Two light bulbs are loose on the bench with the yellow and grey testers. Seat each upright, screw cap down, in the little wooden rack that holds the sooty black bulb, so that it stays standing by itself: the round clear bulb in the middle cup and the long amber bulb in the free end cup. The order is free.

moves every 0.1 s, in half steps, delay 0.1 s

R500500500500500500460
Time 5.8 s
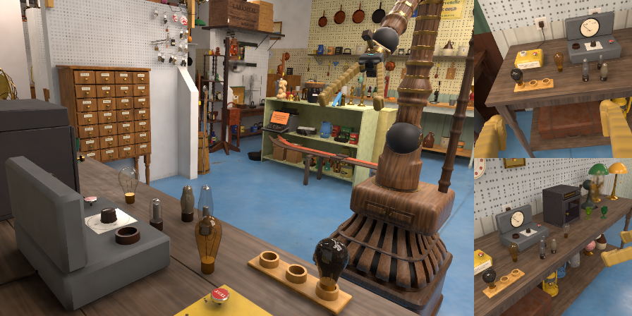C515 R580523488450558435422504563140

R488504499498506496460
R470508497495516488460
R446512496493526478500
R428514497489534472460
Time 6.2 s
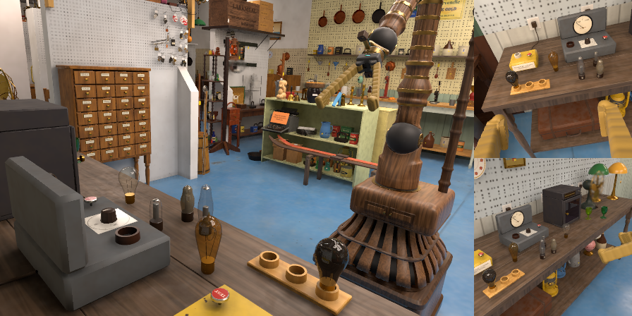C515 R574525487449560438430513570126

R412518496487542469460
R400518496484548467500
R400516496484550467500
R406514498485548469500
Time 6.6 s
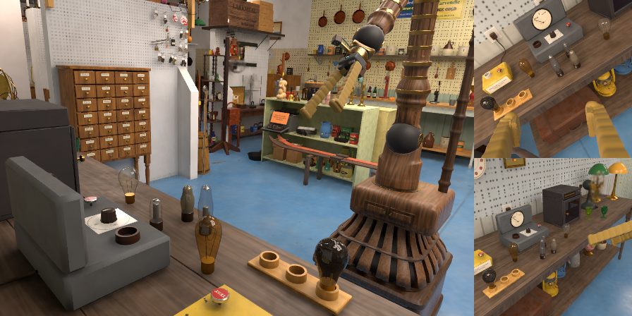C515 R558529486446565447457533584095

R408512500485546473500
R402512500483548473500
R396514499479552471500
R394518497479554469500
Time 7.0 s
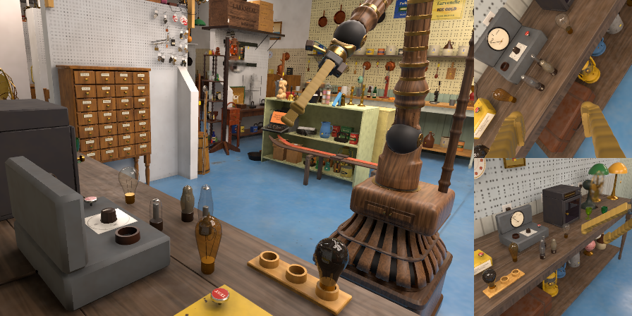C515 R538533485445572458497549587086

R394520495479554471500
R394520495477556473500
R396522495477556473500
R396522495477554473500
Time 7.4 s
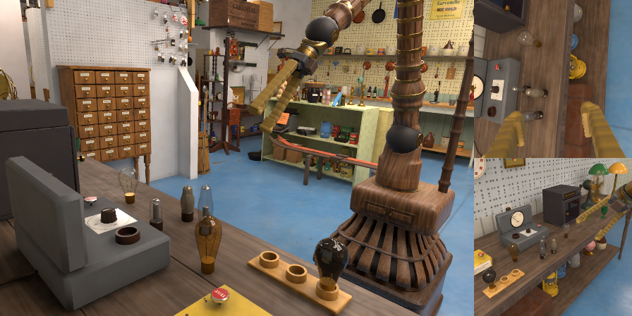C515 R516538484447578467542559569086

R398522493477554473500
R398522493475556475500
R398524493475556475500
R397524491475554475500
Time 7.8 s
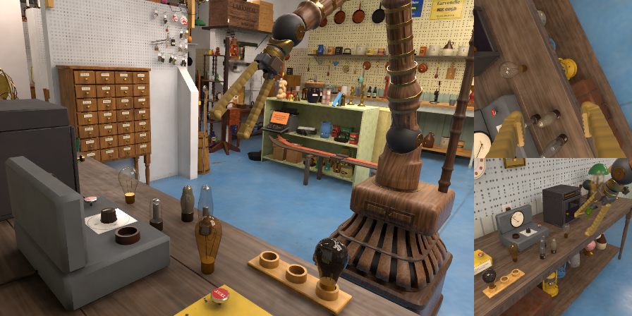C515 R491543483452584473579554529086

R395524491473554477500
R397524491473554477500
R398526493473554475500
R395526491473554475500
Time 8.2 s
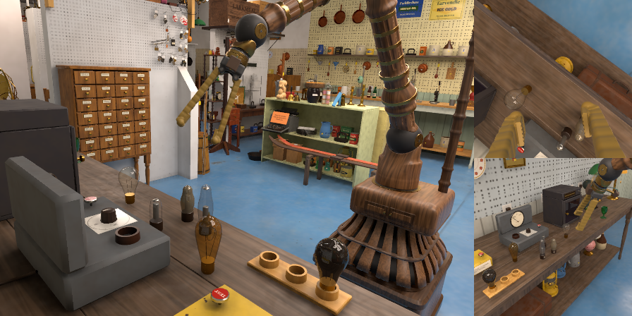C515 R469549481459588475591538485086

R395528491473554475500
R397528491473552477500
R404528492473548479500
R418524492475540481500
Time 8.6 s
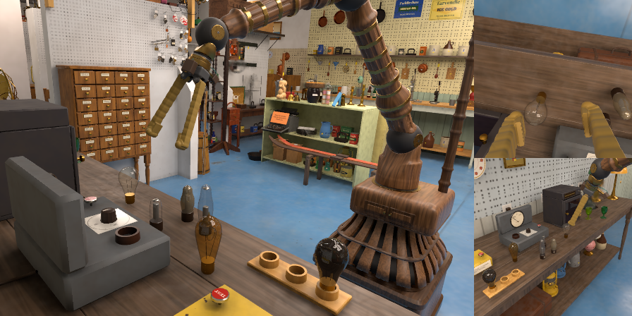C515 R449554480465590473584518449086

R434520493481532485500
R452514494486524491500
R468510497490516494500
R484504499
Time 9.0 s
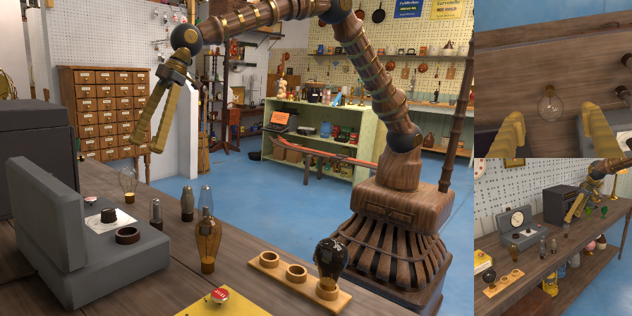C515 R436558479469590469571500430086

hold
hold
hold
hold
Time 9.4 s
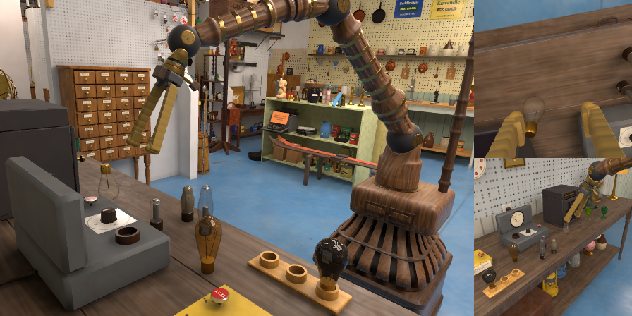C515 R435559479468589468571500429086

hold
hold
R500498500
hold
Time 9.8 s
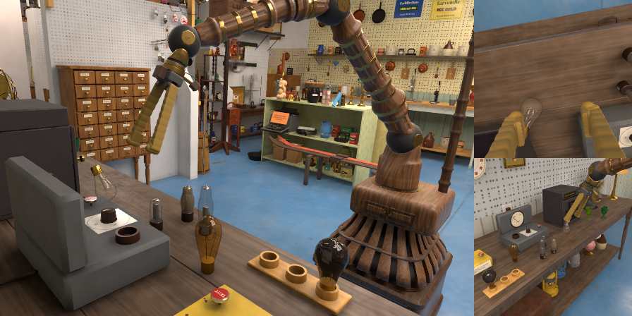C515 R435559479468589468571500429086

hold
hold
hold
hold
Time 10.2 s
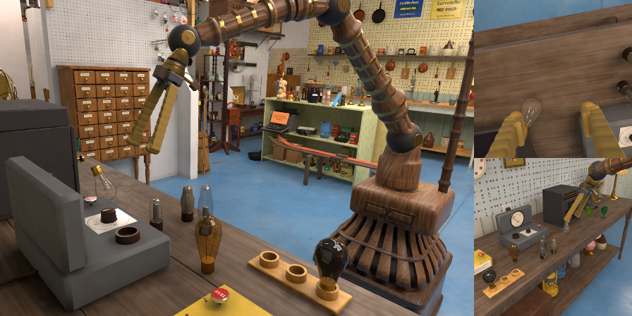C515 R435558479468589468571500429086

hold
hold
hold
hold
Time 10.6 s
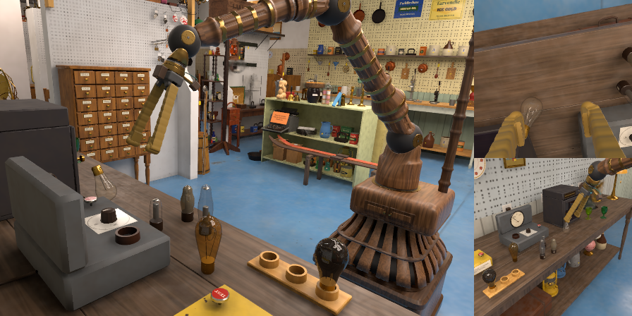C515 R435558479468589468571500429086

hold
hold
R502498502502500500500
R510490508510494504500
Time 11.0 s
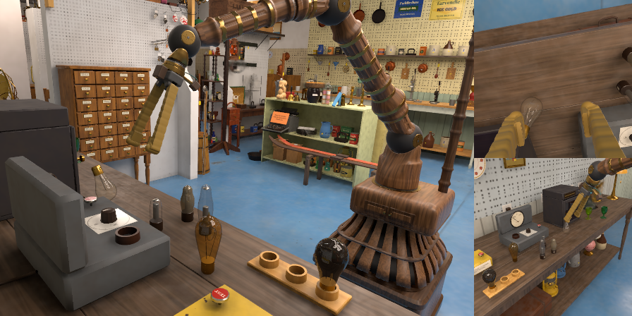C515 R435558479468590469571501429086

R521482513520488509500
R533474519531480515500
R541470522541476518500
R545460526547472522500
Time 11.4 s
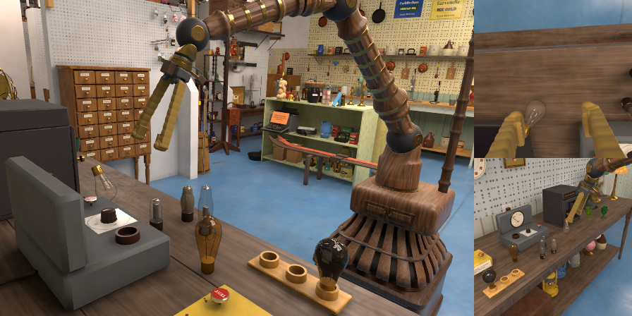C515 R441554482463591483579521442086

R549458530553468524500
R551456532555468524500
R551456530557468523500
R549460528557468523500
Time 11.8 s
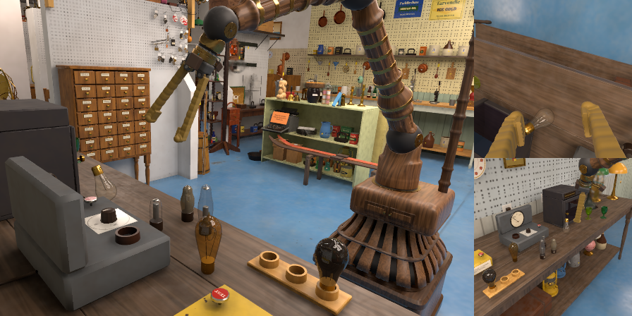C515 R452545489449586506583551476086

R545472522557468521500
R520508507557468519500
R490540490557468519500
R471560481557468519500
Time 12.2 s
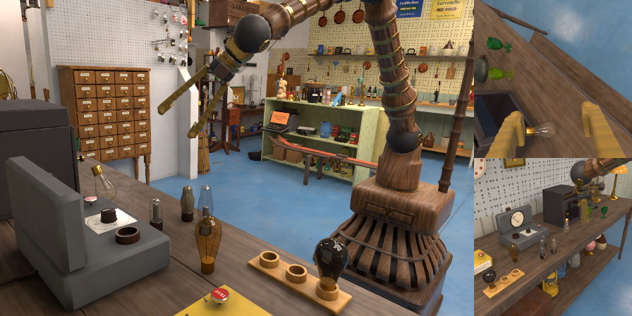C515 R456545490434571523575564519086

R467560479557466519500
R467558479555464522500
R465558480555464522500
R463560480553462520500
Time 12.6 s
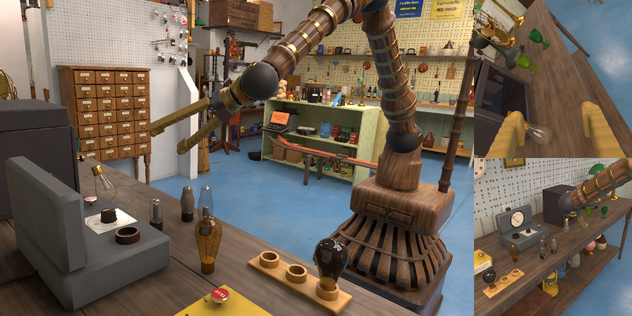C515 R450556487420553529559558557086

R465560478551462520500
R465560476549460520500
R463564474549458520500
R463564478547456518500
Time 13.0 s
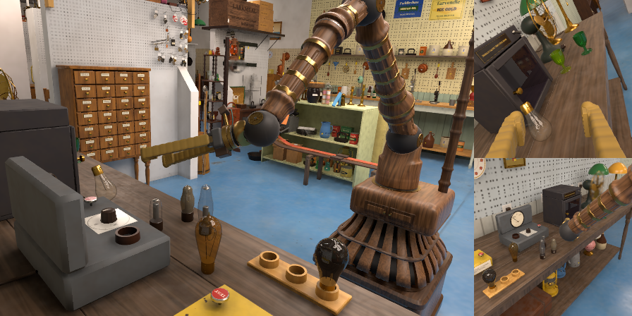C515 R441571481406530519528532591086

R465562478543456516500
R469556479537460514500
R475548483529468513500
R481532489518476509500
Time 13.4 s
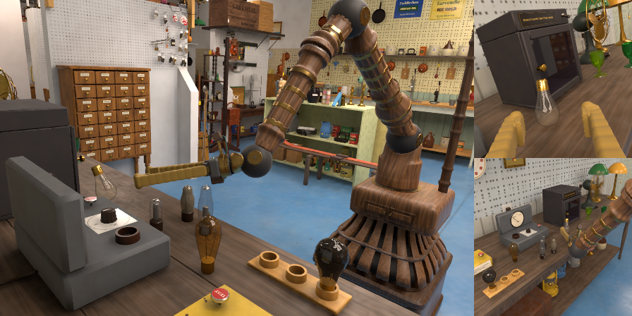C515 R434583476402518499500506600086

R488522495512482505500
R494510496
hold
hold
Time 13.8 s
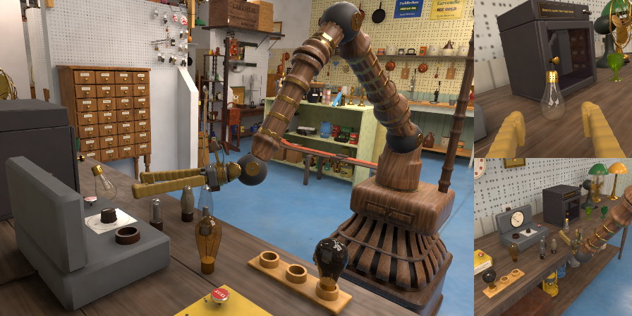C515 R433586475402516492492500600086

hold
R472502499500500502500
R444508495
R424512493500500502500
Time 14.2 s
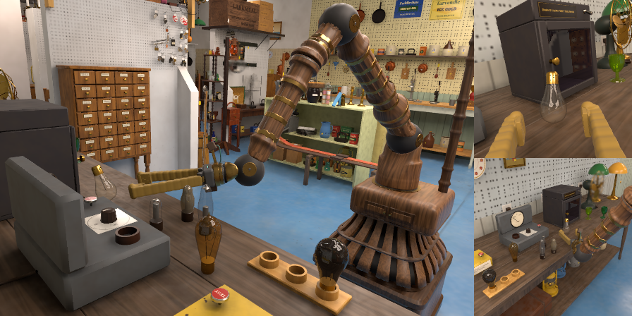C515 R429587475401515492492500600086

R420510492
R428510491
R442508495500498502469
R460506496
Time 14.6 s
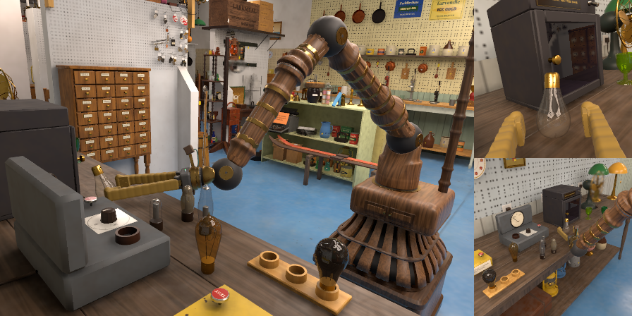C515 R412589474401515492492500600086

R476502497
R490498498
hold
hold
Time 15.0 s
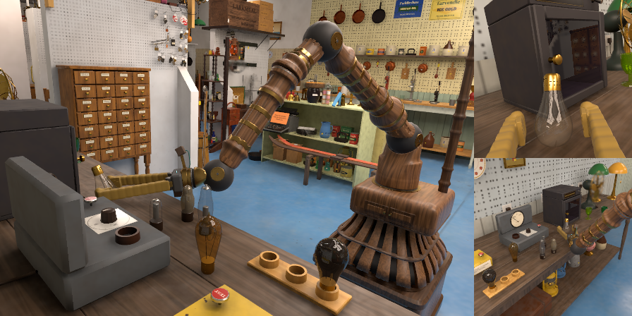C515 R408590474401514492491500600077

hold
hold
hold
hold
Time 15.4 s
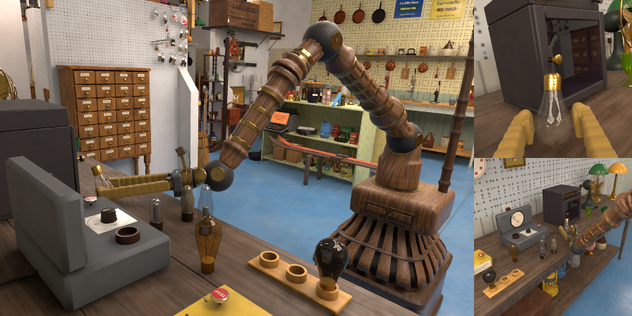C515 R408590474401514492491500600059

R504478500500500500495
R508452500
R522426495498502492500
R536416488495504484500
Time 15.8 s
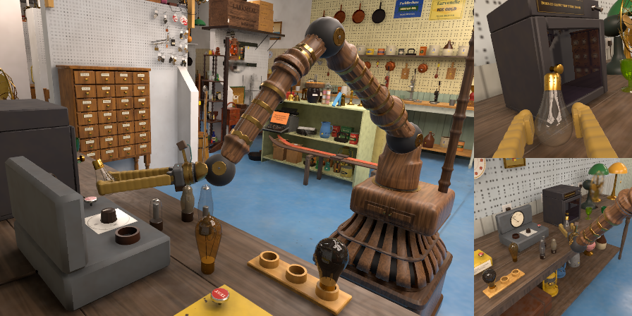C515 R410581473401515492492501600059

R549412478495508474500
R559420473494508466500
R563434471492508464500
R559448469492508466500
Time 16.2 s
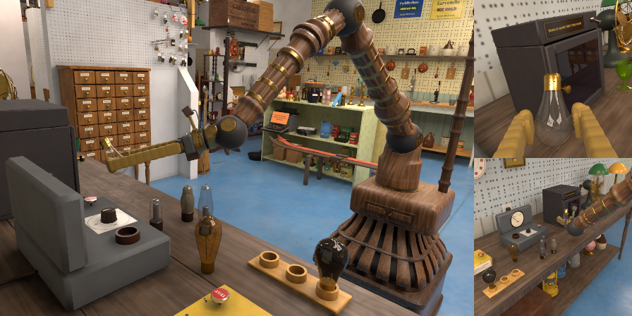C515 R422564468406534495498507600059

R553460472493508468500
R551466472493506470500
R549470474491506472500
R547474476491508470500
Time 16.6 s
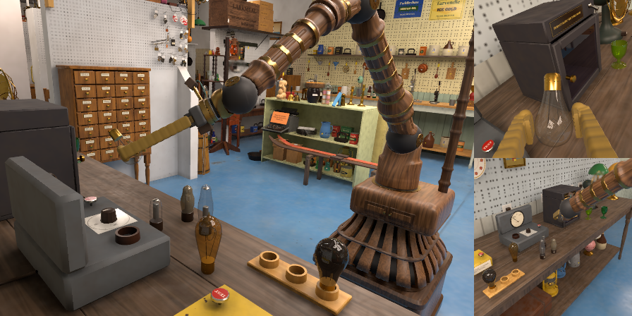C515 R432557462414550497504512599059

R547476474491506470500
R549478472491506470500
R553478472489508468500
R555478470486508467500
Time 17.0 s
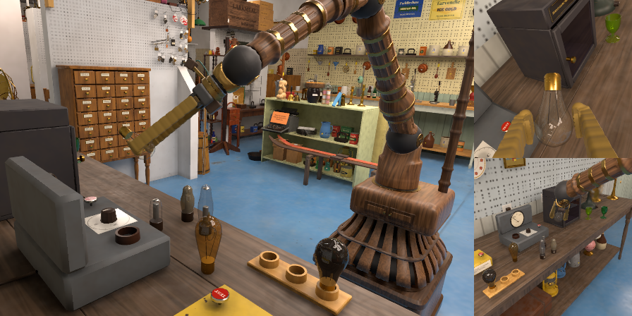C515 R443552456427569497513518597059

R559480467486508465500
R559482467486508463500
R559484467484508463500
R559486467484508463500
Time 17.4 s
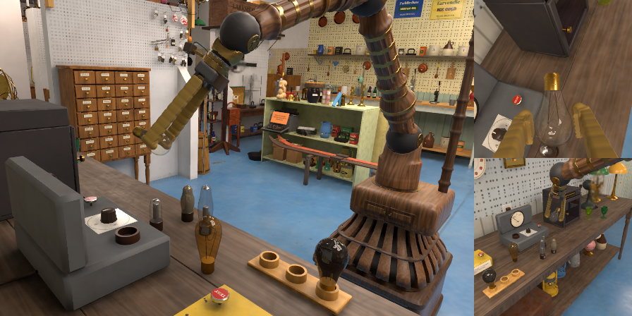C515 R456548448446584493524524594059

R559488467482508463500
R557490465482510463500
R557490467482510463500
R557490465482508463500
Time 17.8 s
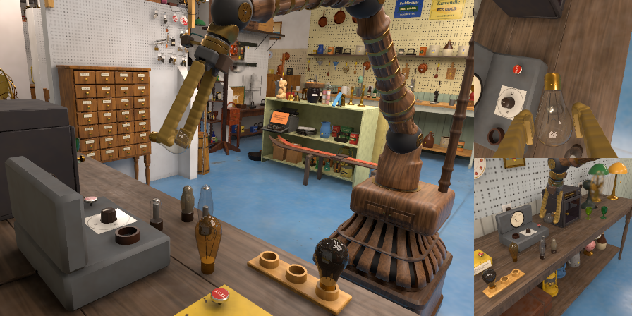C515 R466545441465593486536527589059

R557490465480508465500
R557494465480508465500
R557494467478510465500
R555496468478510465500
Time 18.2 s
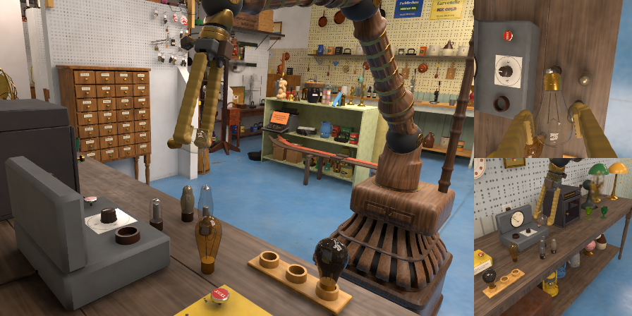C515 R480543432489595472549530582059

R555496468478508465500
R557500465478508465500
R557500465476510465500
R556502463476510467500
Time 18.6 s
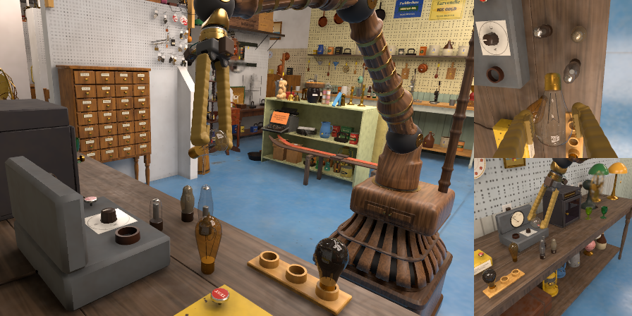C515 R492542424508590457561529573059

R556502463476508467500
R558504463476508467500
R558506463476510467500
R558510461475510467500
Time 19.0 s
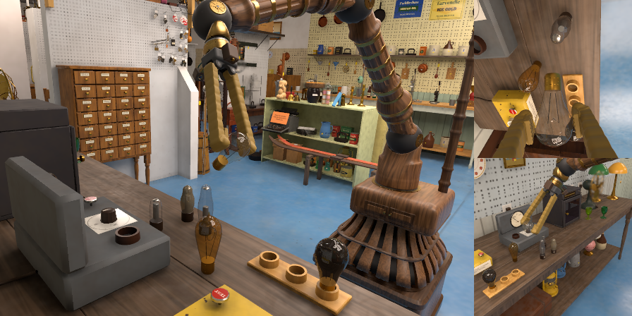C515 R504542415524577441572527564059

R560514459475508469500
R562516457475508469500
R564522453475508469500
R564526453473508469500
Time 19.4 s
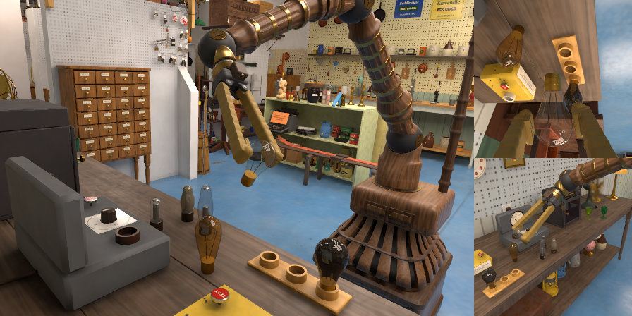C515 R517545404534559427581522555059

R564536451473510471500
R562546449473510471500
R558562445473508473500
R548574448475508475500
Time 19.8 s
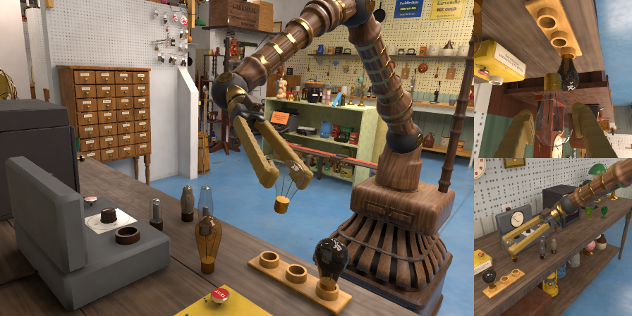C515 R530554393538536415588515545059

R530576461479506481500
R513568473485504487500
R505552484
R502534490498500498500
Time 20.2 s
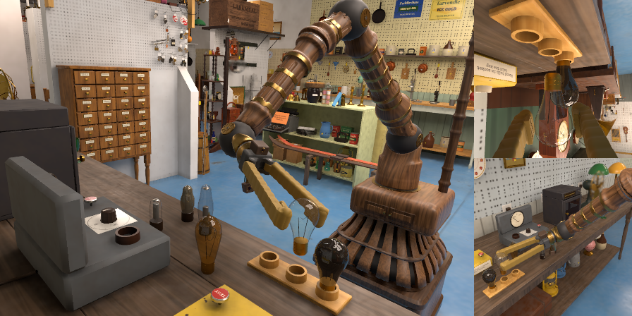C515 R534568386538522410591511541059

R500516496
hold
R500500502
hold
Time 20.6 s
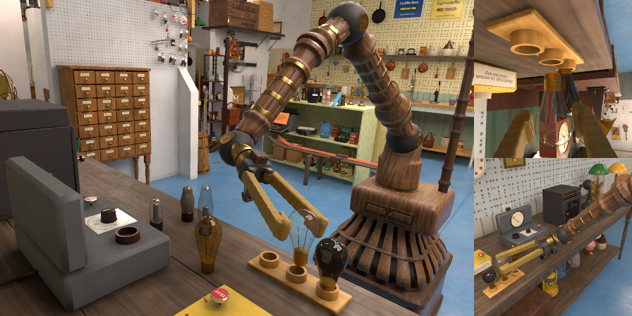C515 R534570386538522410591511541059

hold
hold
R498508502502500502500
R496518504504500504500
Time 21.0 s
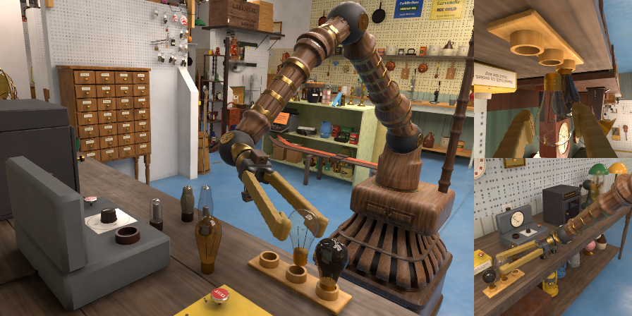C515 R534571386538523410591511541059

R498520504
R500516502
R500518500
R500522500
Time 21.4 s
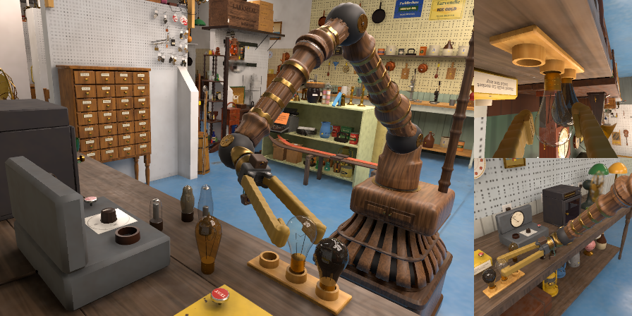C515 R534575386538524411590512541059

R500520500
R500514500
R500508500
hold
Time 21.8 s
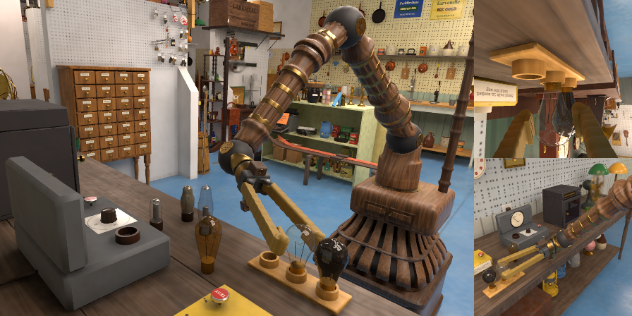C515 R534578386538524411590512541059

hold
R500500500500500502519
hold
R500500500500500500500
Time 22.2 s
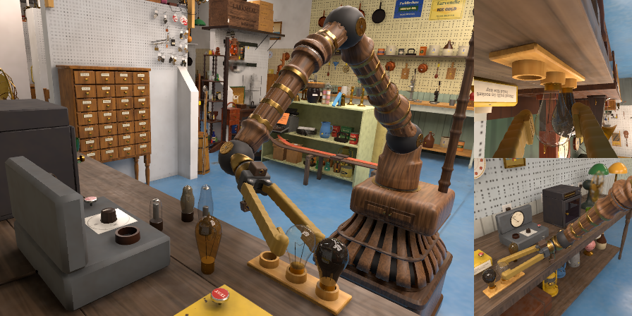C515 R534578386537524411590512541059

hold
hold
hold
hold
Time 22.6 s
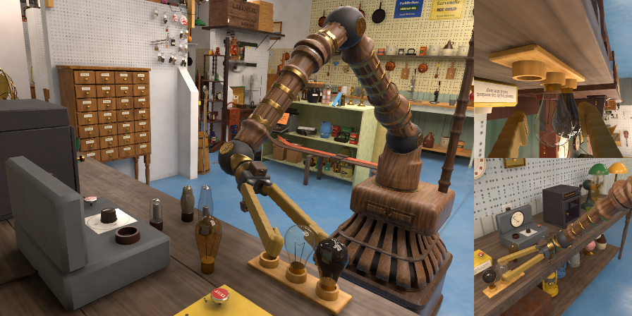C515 R534579386538524411590512541078

hold
R495494512
R483488533
R470480551504504502500
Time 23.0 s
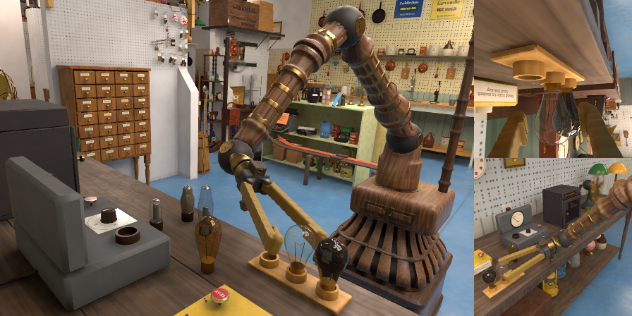C515 R532577389537524410590512541078

R459474562510508504500
R455472560518514505500
R454472546524518507500
R457476534530522507503
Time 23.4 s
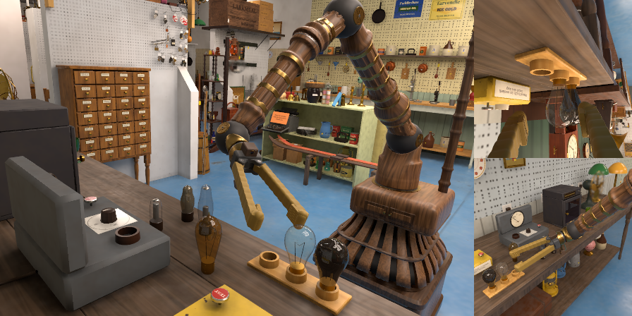C515 R523572401528535411594511534078

R461478524532524507500
R463476518532526505500
R463476514532526505500
R460478510534524502503
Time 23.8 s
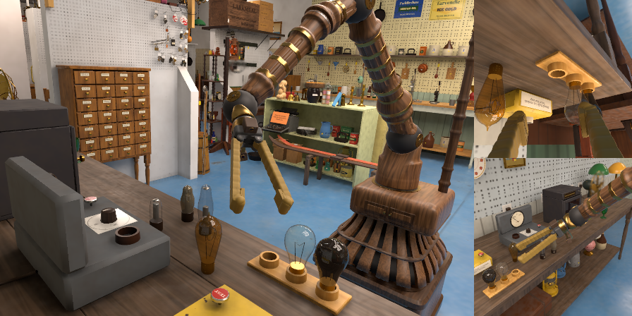C515 R515567406512554417598507519080

R460478506534524502500
R462476502532526501500
R464474500532526499500
R462476496532526497500
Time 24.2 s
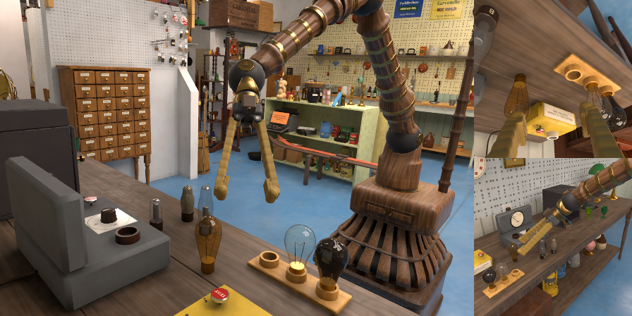C515 R507562407499572431600503502081

R460474492532524497500
R457476488530524497500
R457478486528522495500
R463482484522518495500
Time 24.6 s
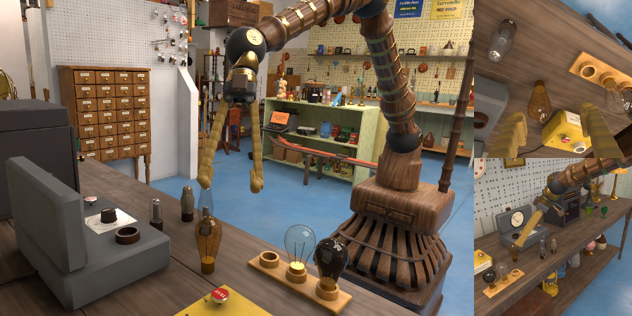C515 R499558405493584446599501488081

R469490483516514497500
R479494489508508500500
R492498494504504500500
R500498498500502500500
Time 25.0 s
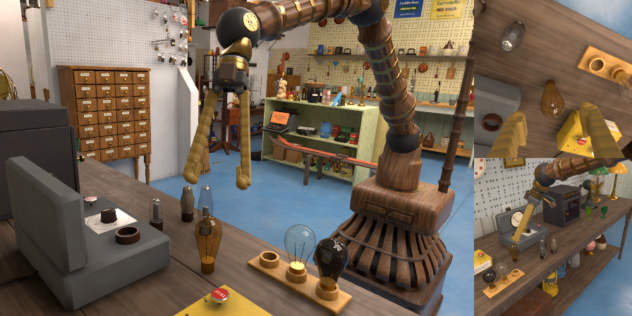C515 R493556402491589456598500480081

hold
hold
R497524488
R495550474
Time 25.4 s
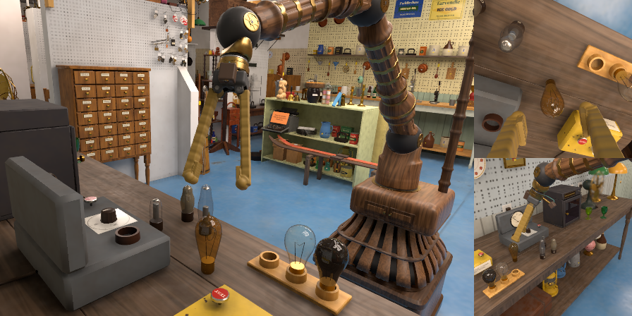C515 R493557401491589456598500479081

R494572464
R494574462
R494568466
R495554474498500500469
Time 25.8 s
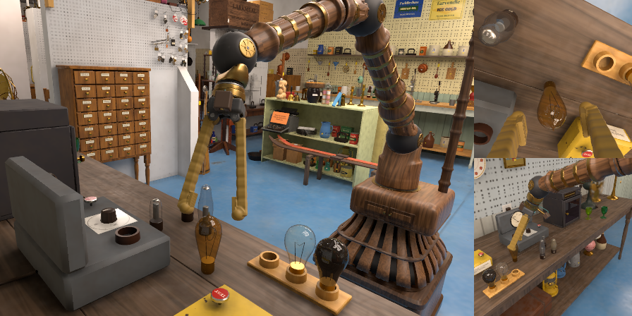C515 R491572394491590456598500479081

R495534482
R498524490
R498508496
hold
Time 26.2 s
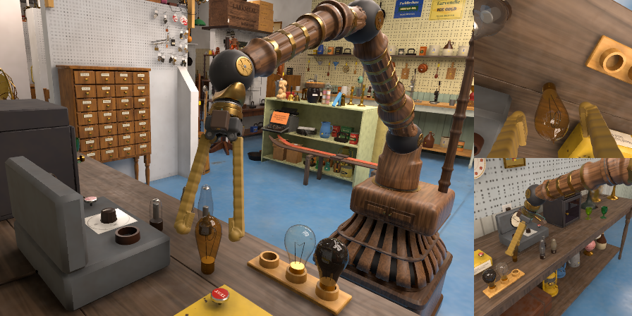C515 R491578391491589456598500480078

hold
hold
R500500500
hold
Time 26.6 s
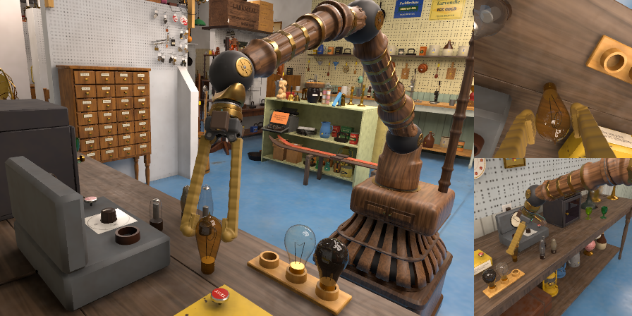C515 R491578391491589456598500479053

hold
R506480502500498500495
R512462501500494500500
R522450505500484500500
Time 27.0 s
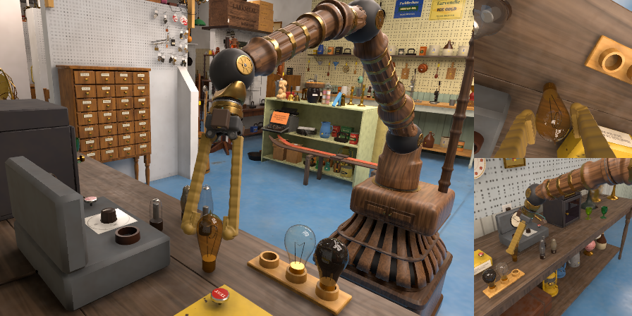C515 R492574391492589455598500481053

R534456506502474500500
R540462508500468500500
R544472508500466498500
R544476508500464496500
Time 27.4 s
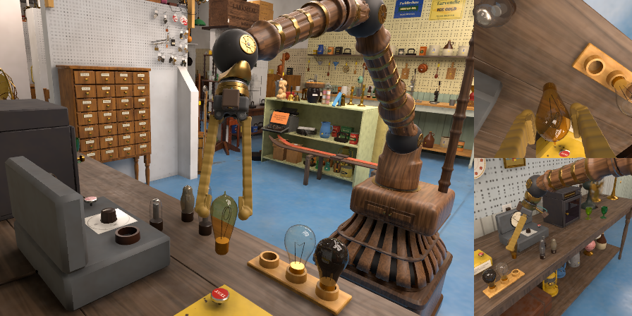C515 R500566393501589455600501503053

R544482508500464498500
R546486510500464498500
R548490510500464498500
R552496510500464496500
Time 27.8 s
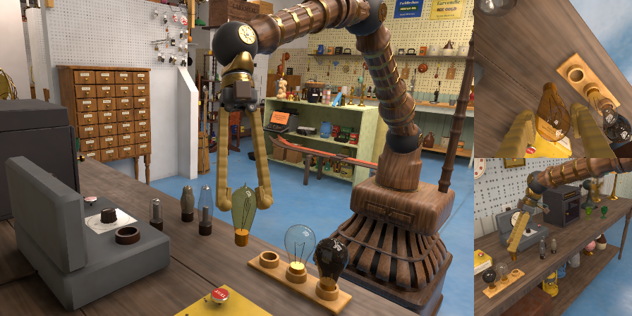C515 R509563394511589456597500525053

R554504510500466498500
R550514510500474498500
R544522510502484498500
R528526507502492498500
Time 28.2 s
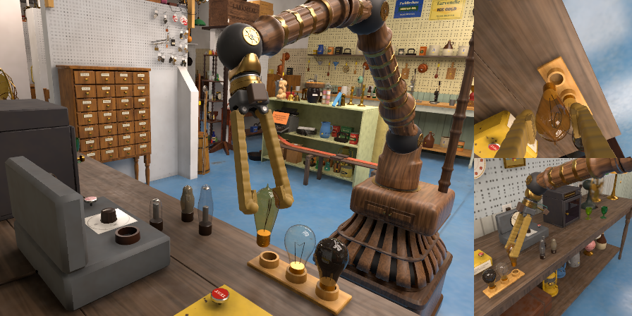C515 R519565396521589459589500545053

R514522503
R504514502
R502504500
hold
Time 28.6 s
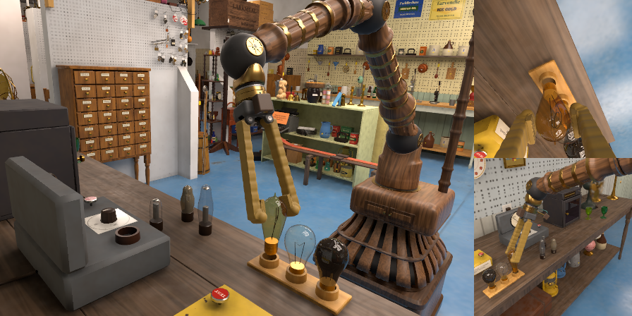C515 R522569397523589460588499547053

hold
R498504502
R498512502
R498520502498500500500
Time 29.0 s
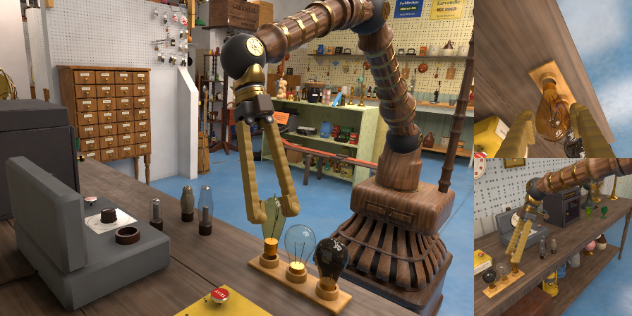C515 R522570397523589460588499547053

R498524500
R500522500
R500518500
R500508500
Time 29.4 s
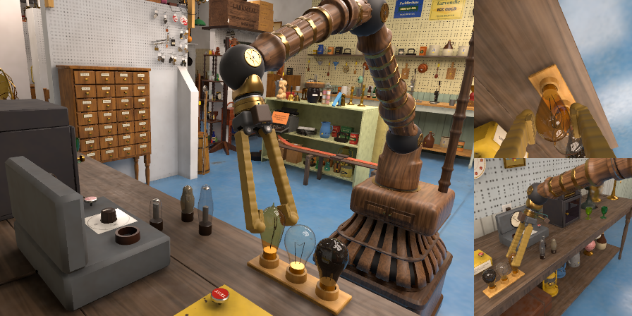C515 R522575397523589460588499547053

hold
hold
R500500500500500500519
hold
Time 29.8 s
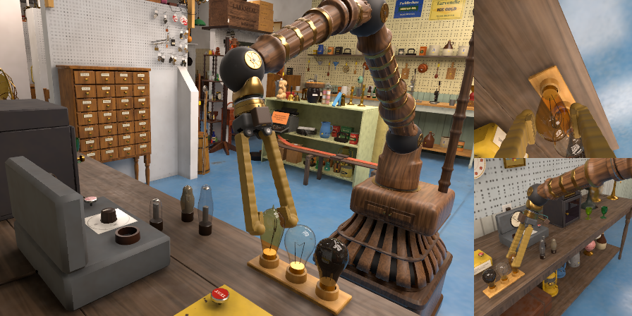C515 R522575397522589460588499547053

hold
hold
hold
hold
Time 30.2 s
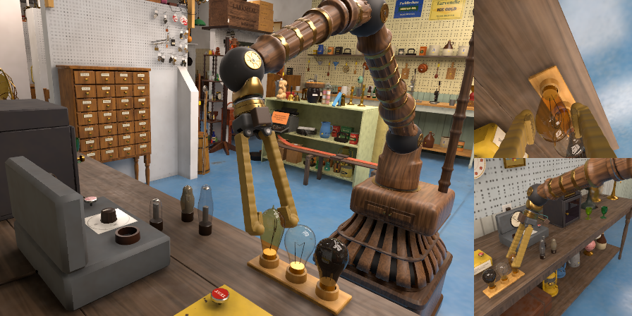C515 R522576397522589460588499547060

hold
hold
R498488506
R493470514
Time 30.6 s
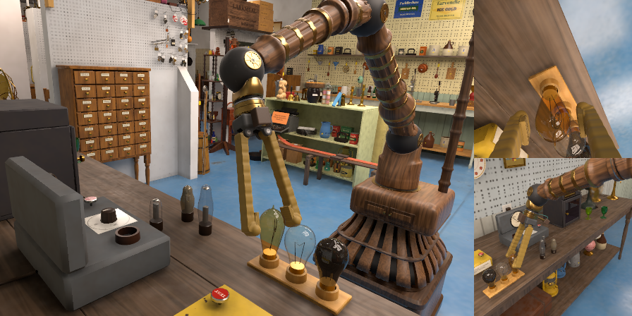C515 R522575397522589460588499547072

R487450523
R483436529
R482422535
R480414539
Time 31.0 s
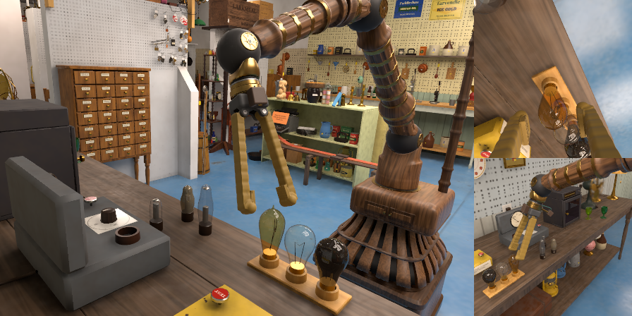C515 R519562403522589459588499547072

R478414537
R480422535
R483434529
R489450523
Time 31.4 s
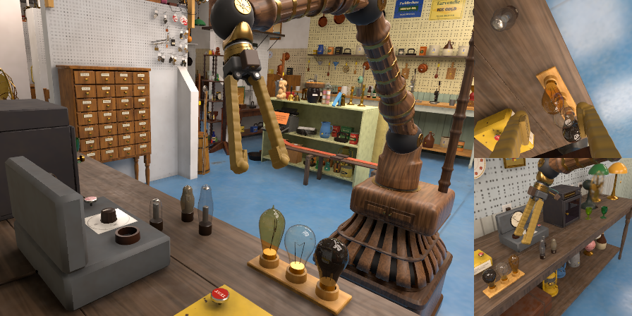C515 R514545411522589459588500547072

R493468514
hold
hold
hold
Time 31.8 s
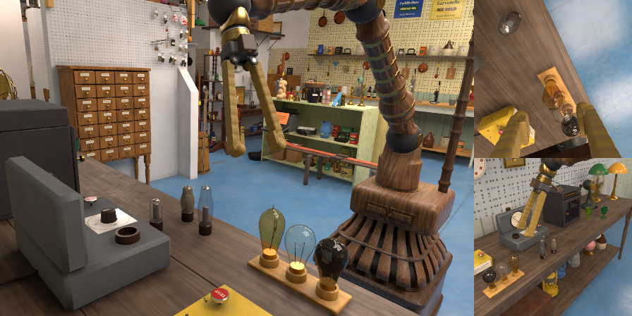C515 R513541413522589460588499547072

hold
hold
hold
hold
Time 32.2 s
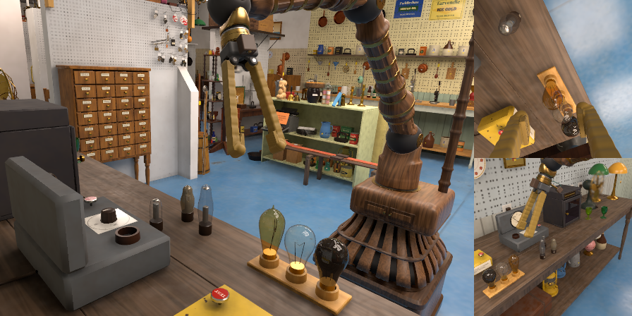C515 R513541412522589460588499547072

hold
hold
hold
hold
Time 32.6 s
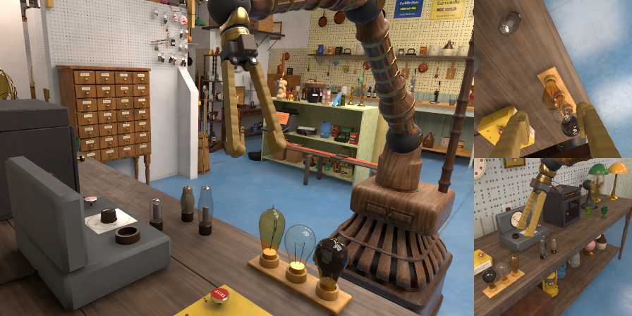C515 R513541412522589460588499547072

hold
hold
hold
hold
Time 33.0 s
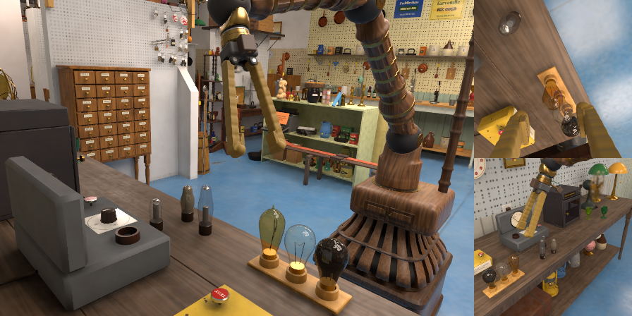C515 R513541412522589460588499547072

done
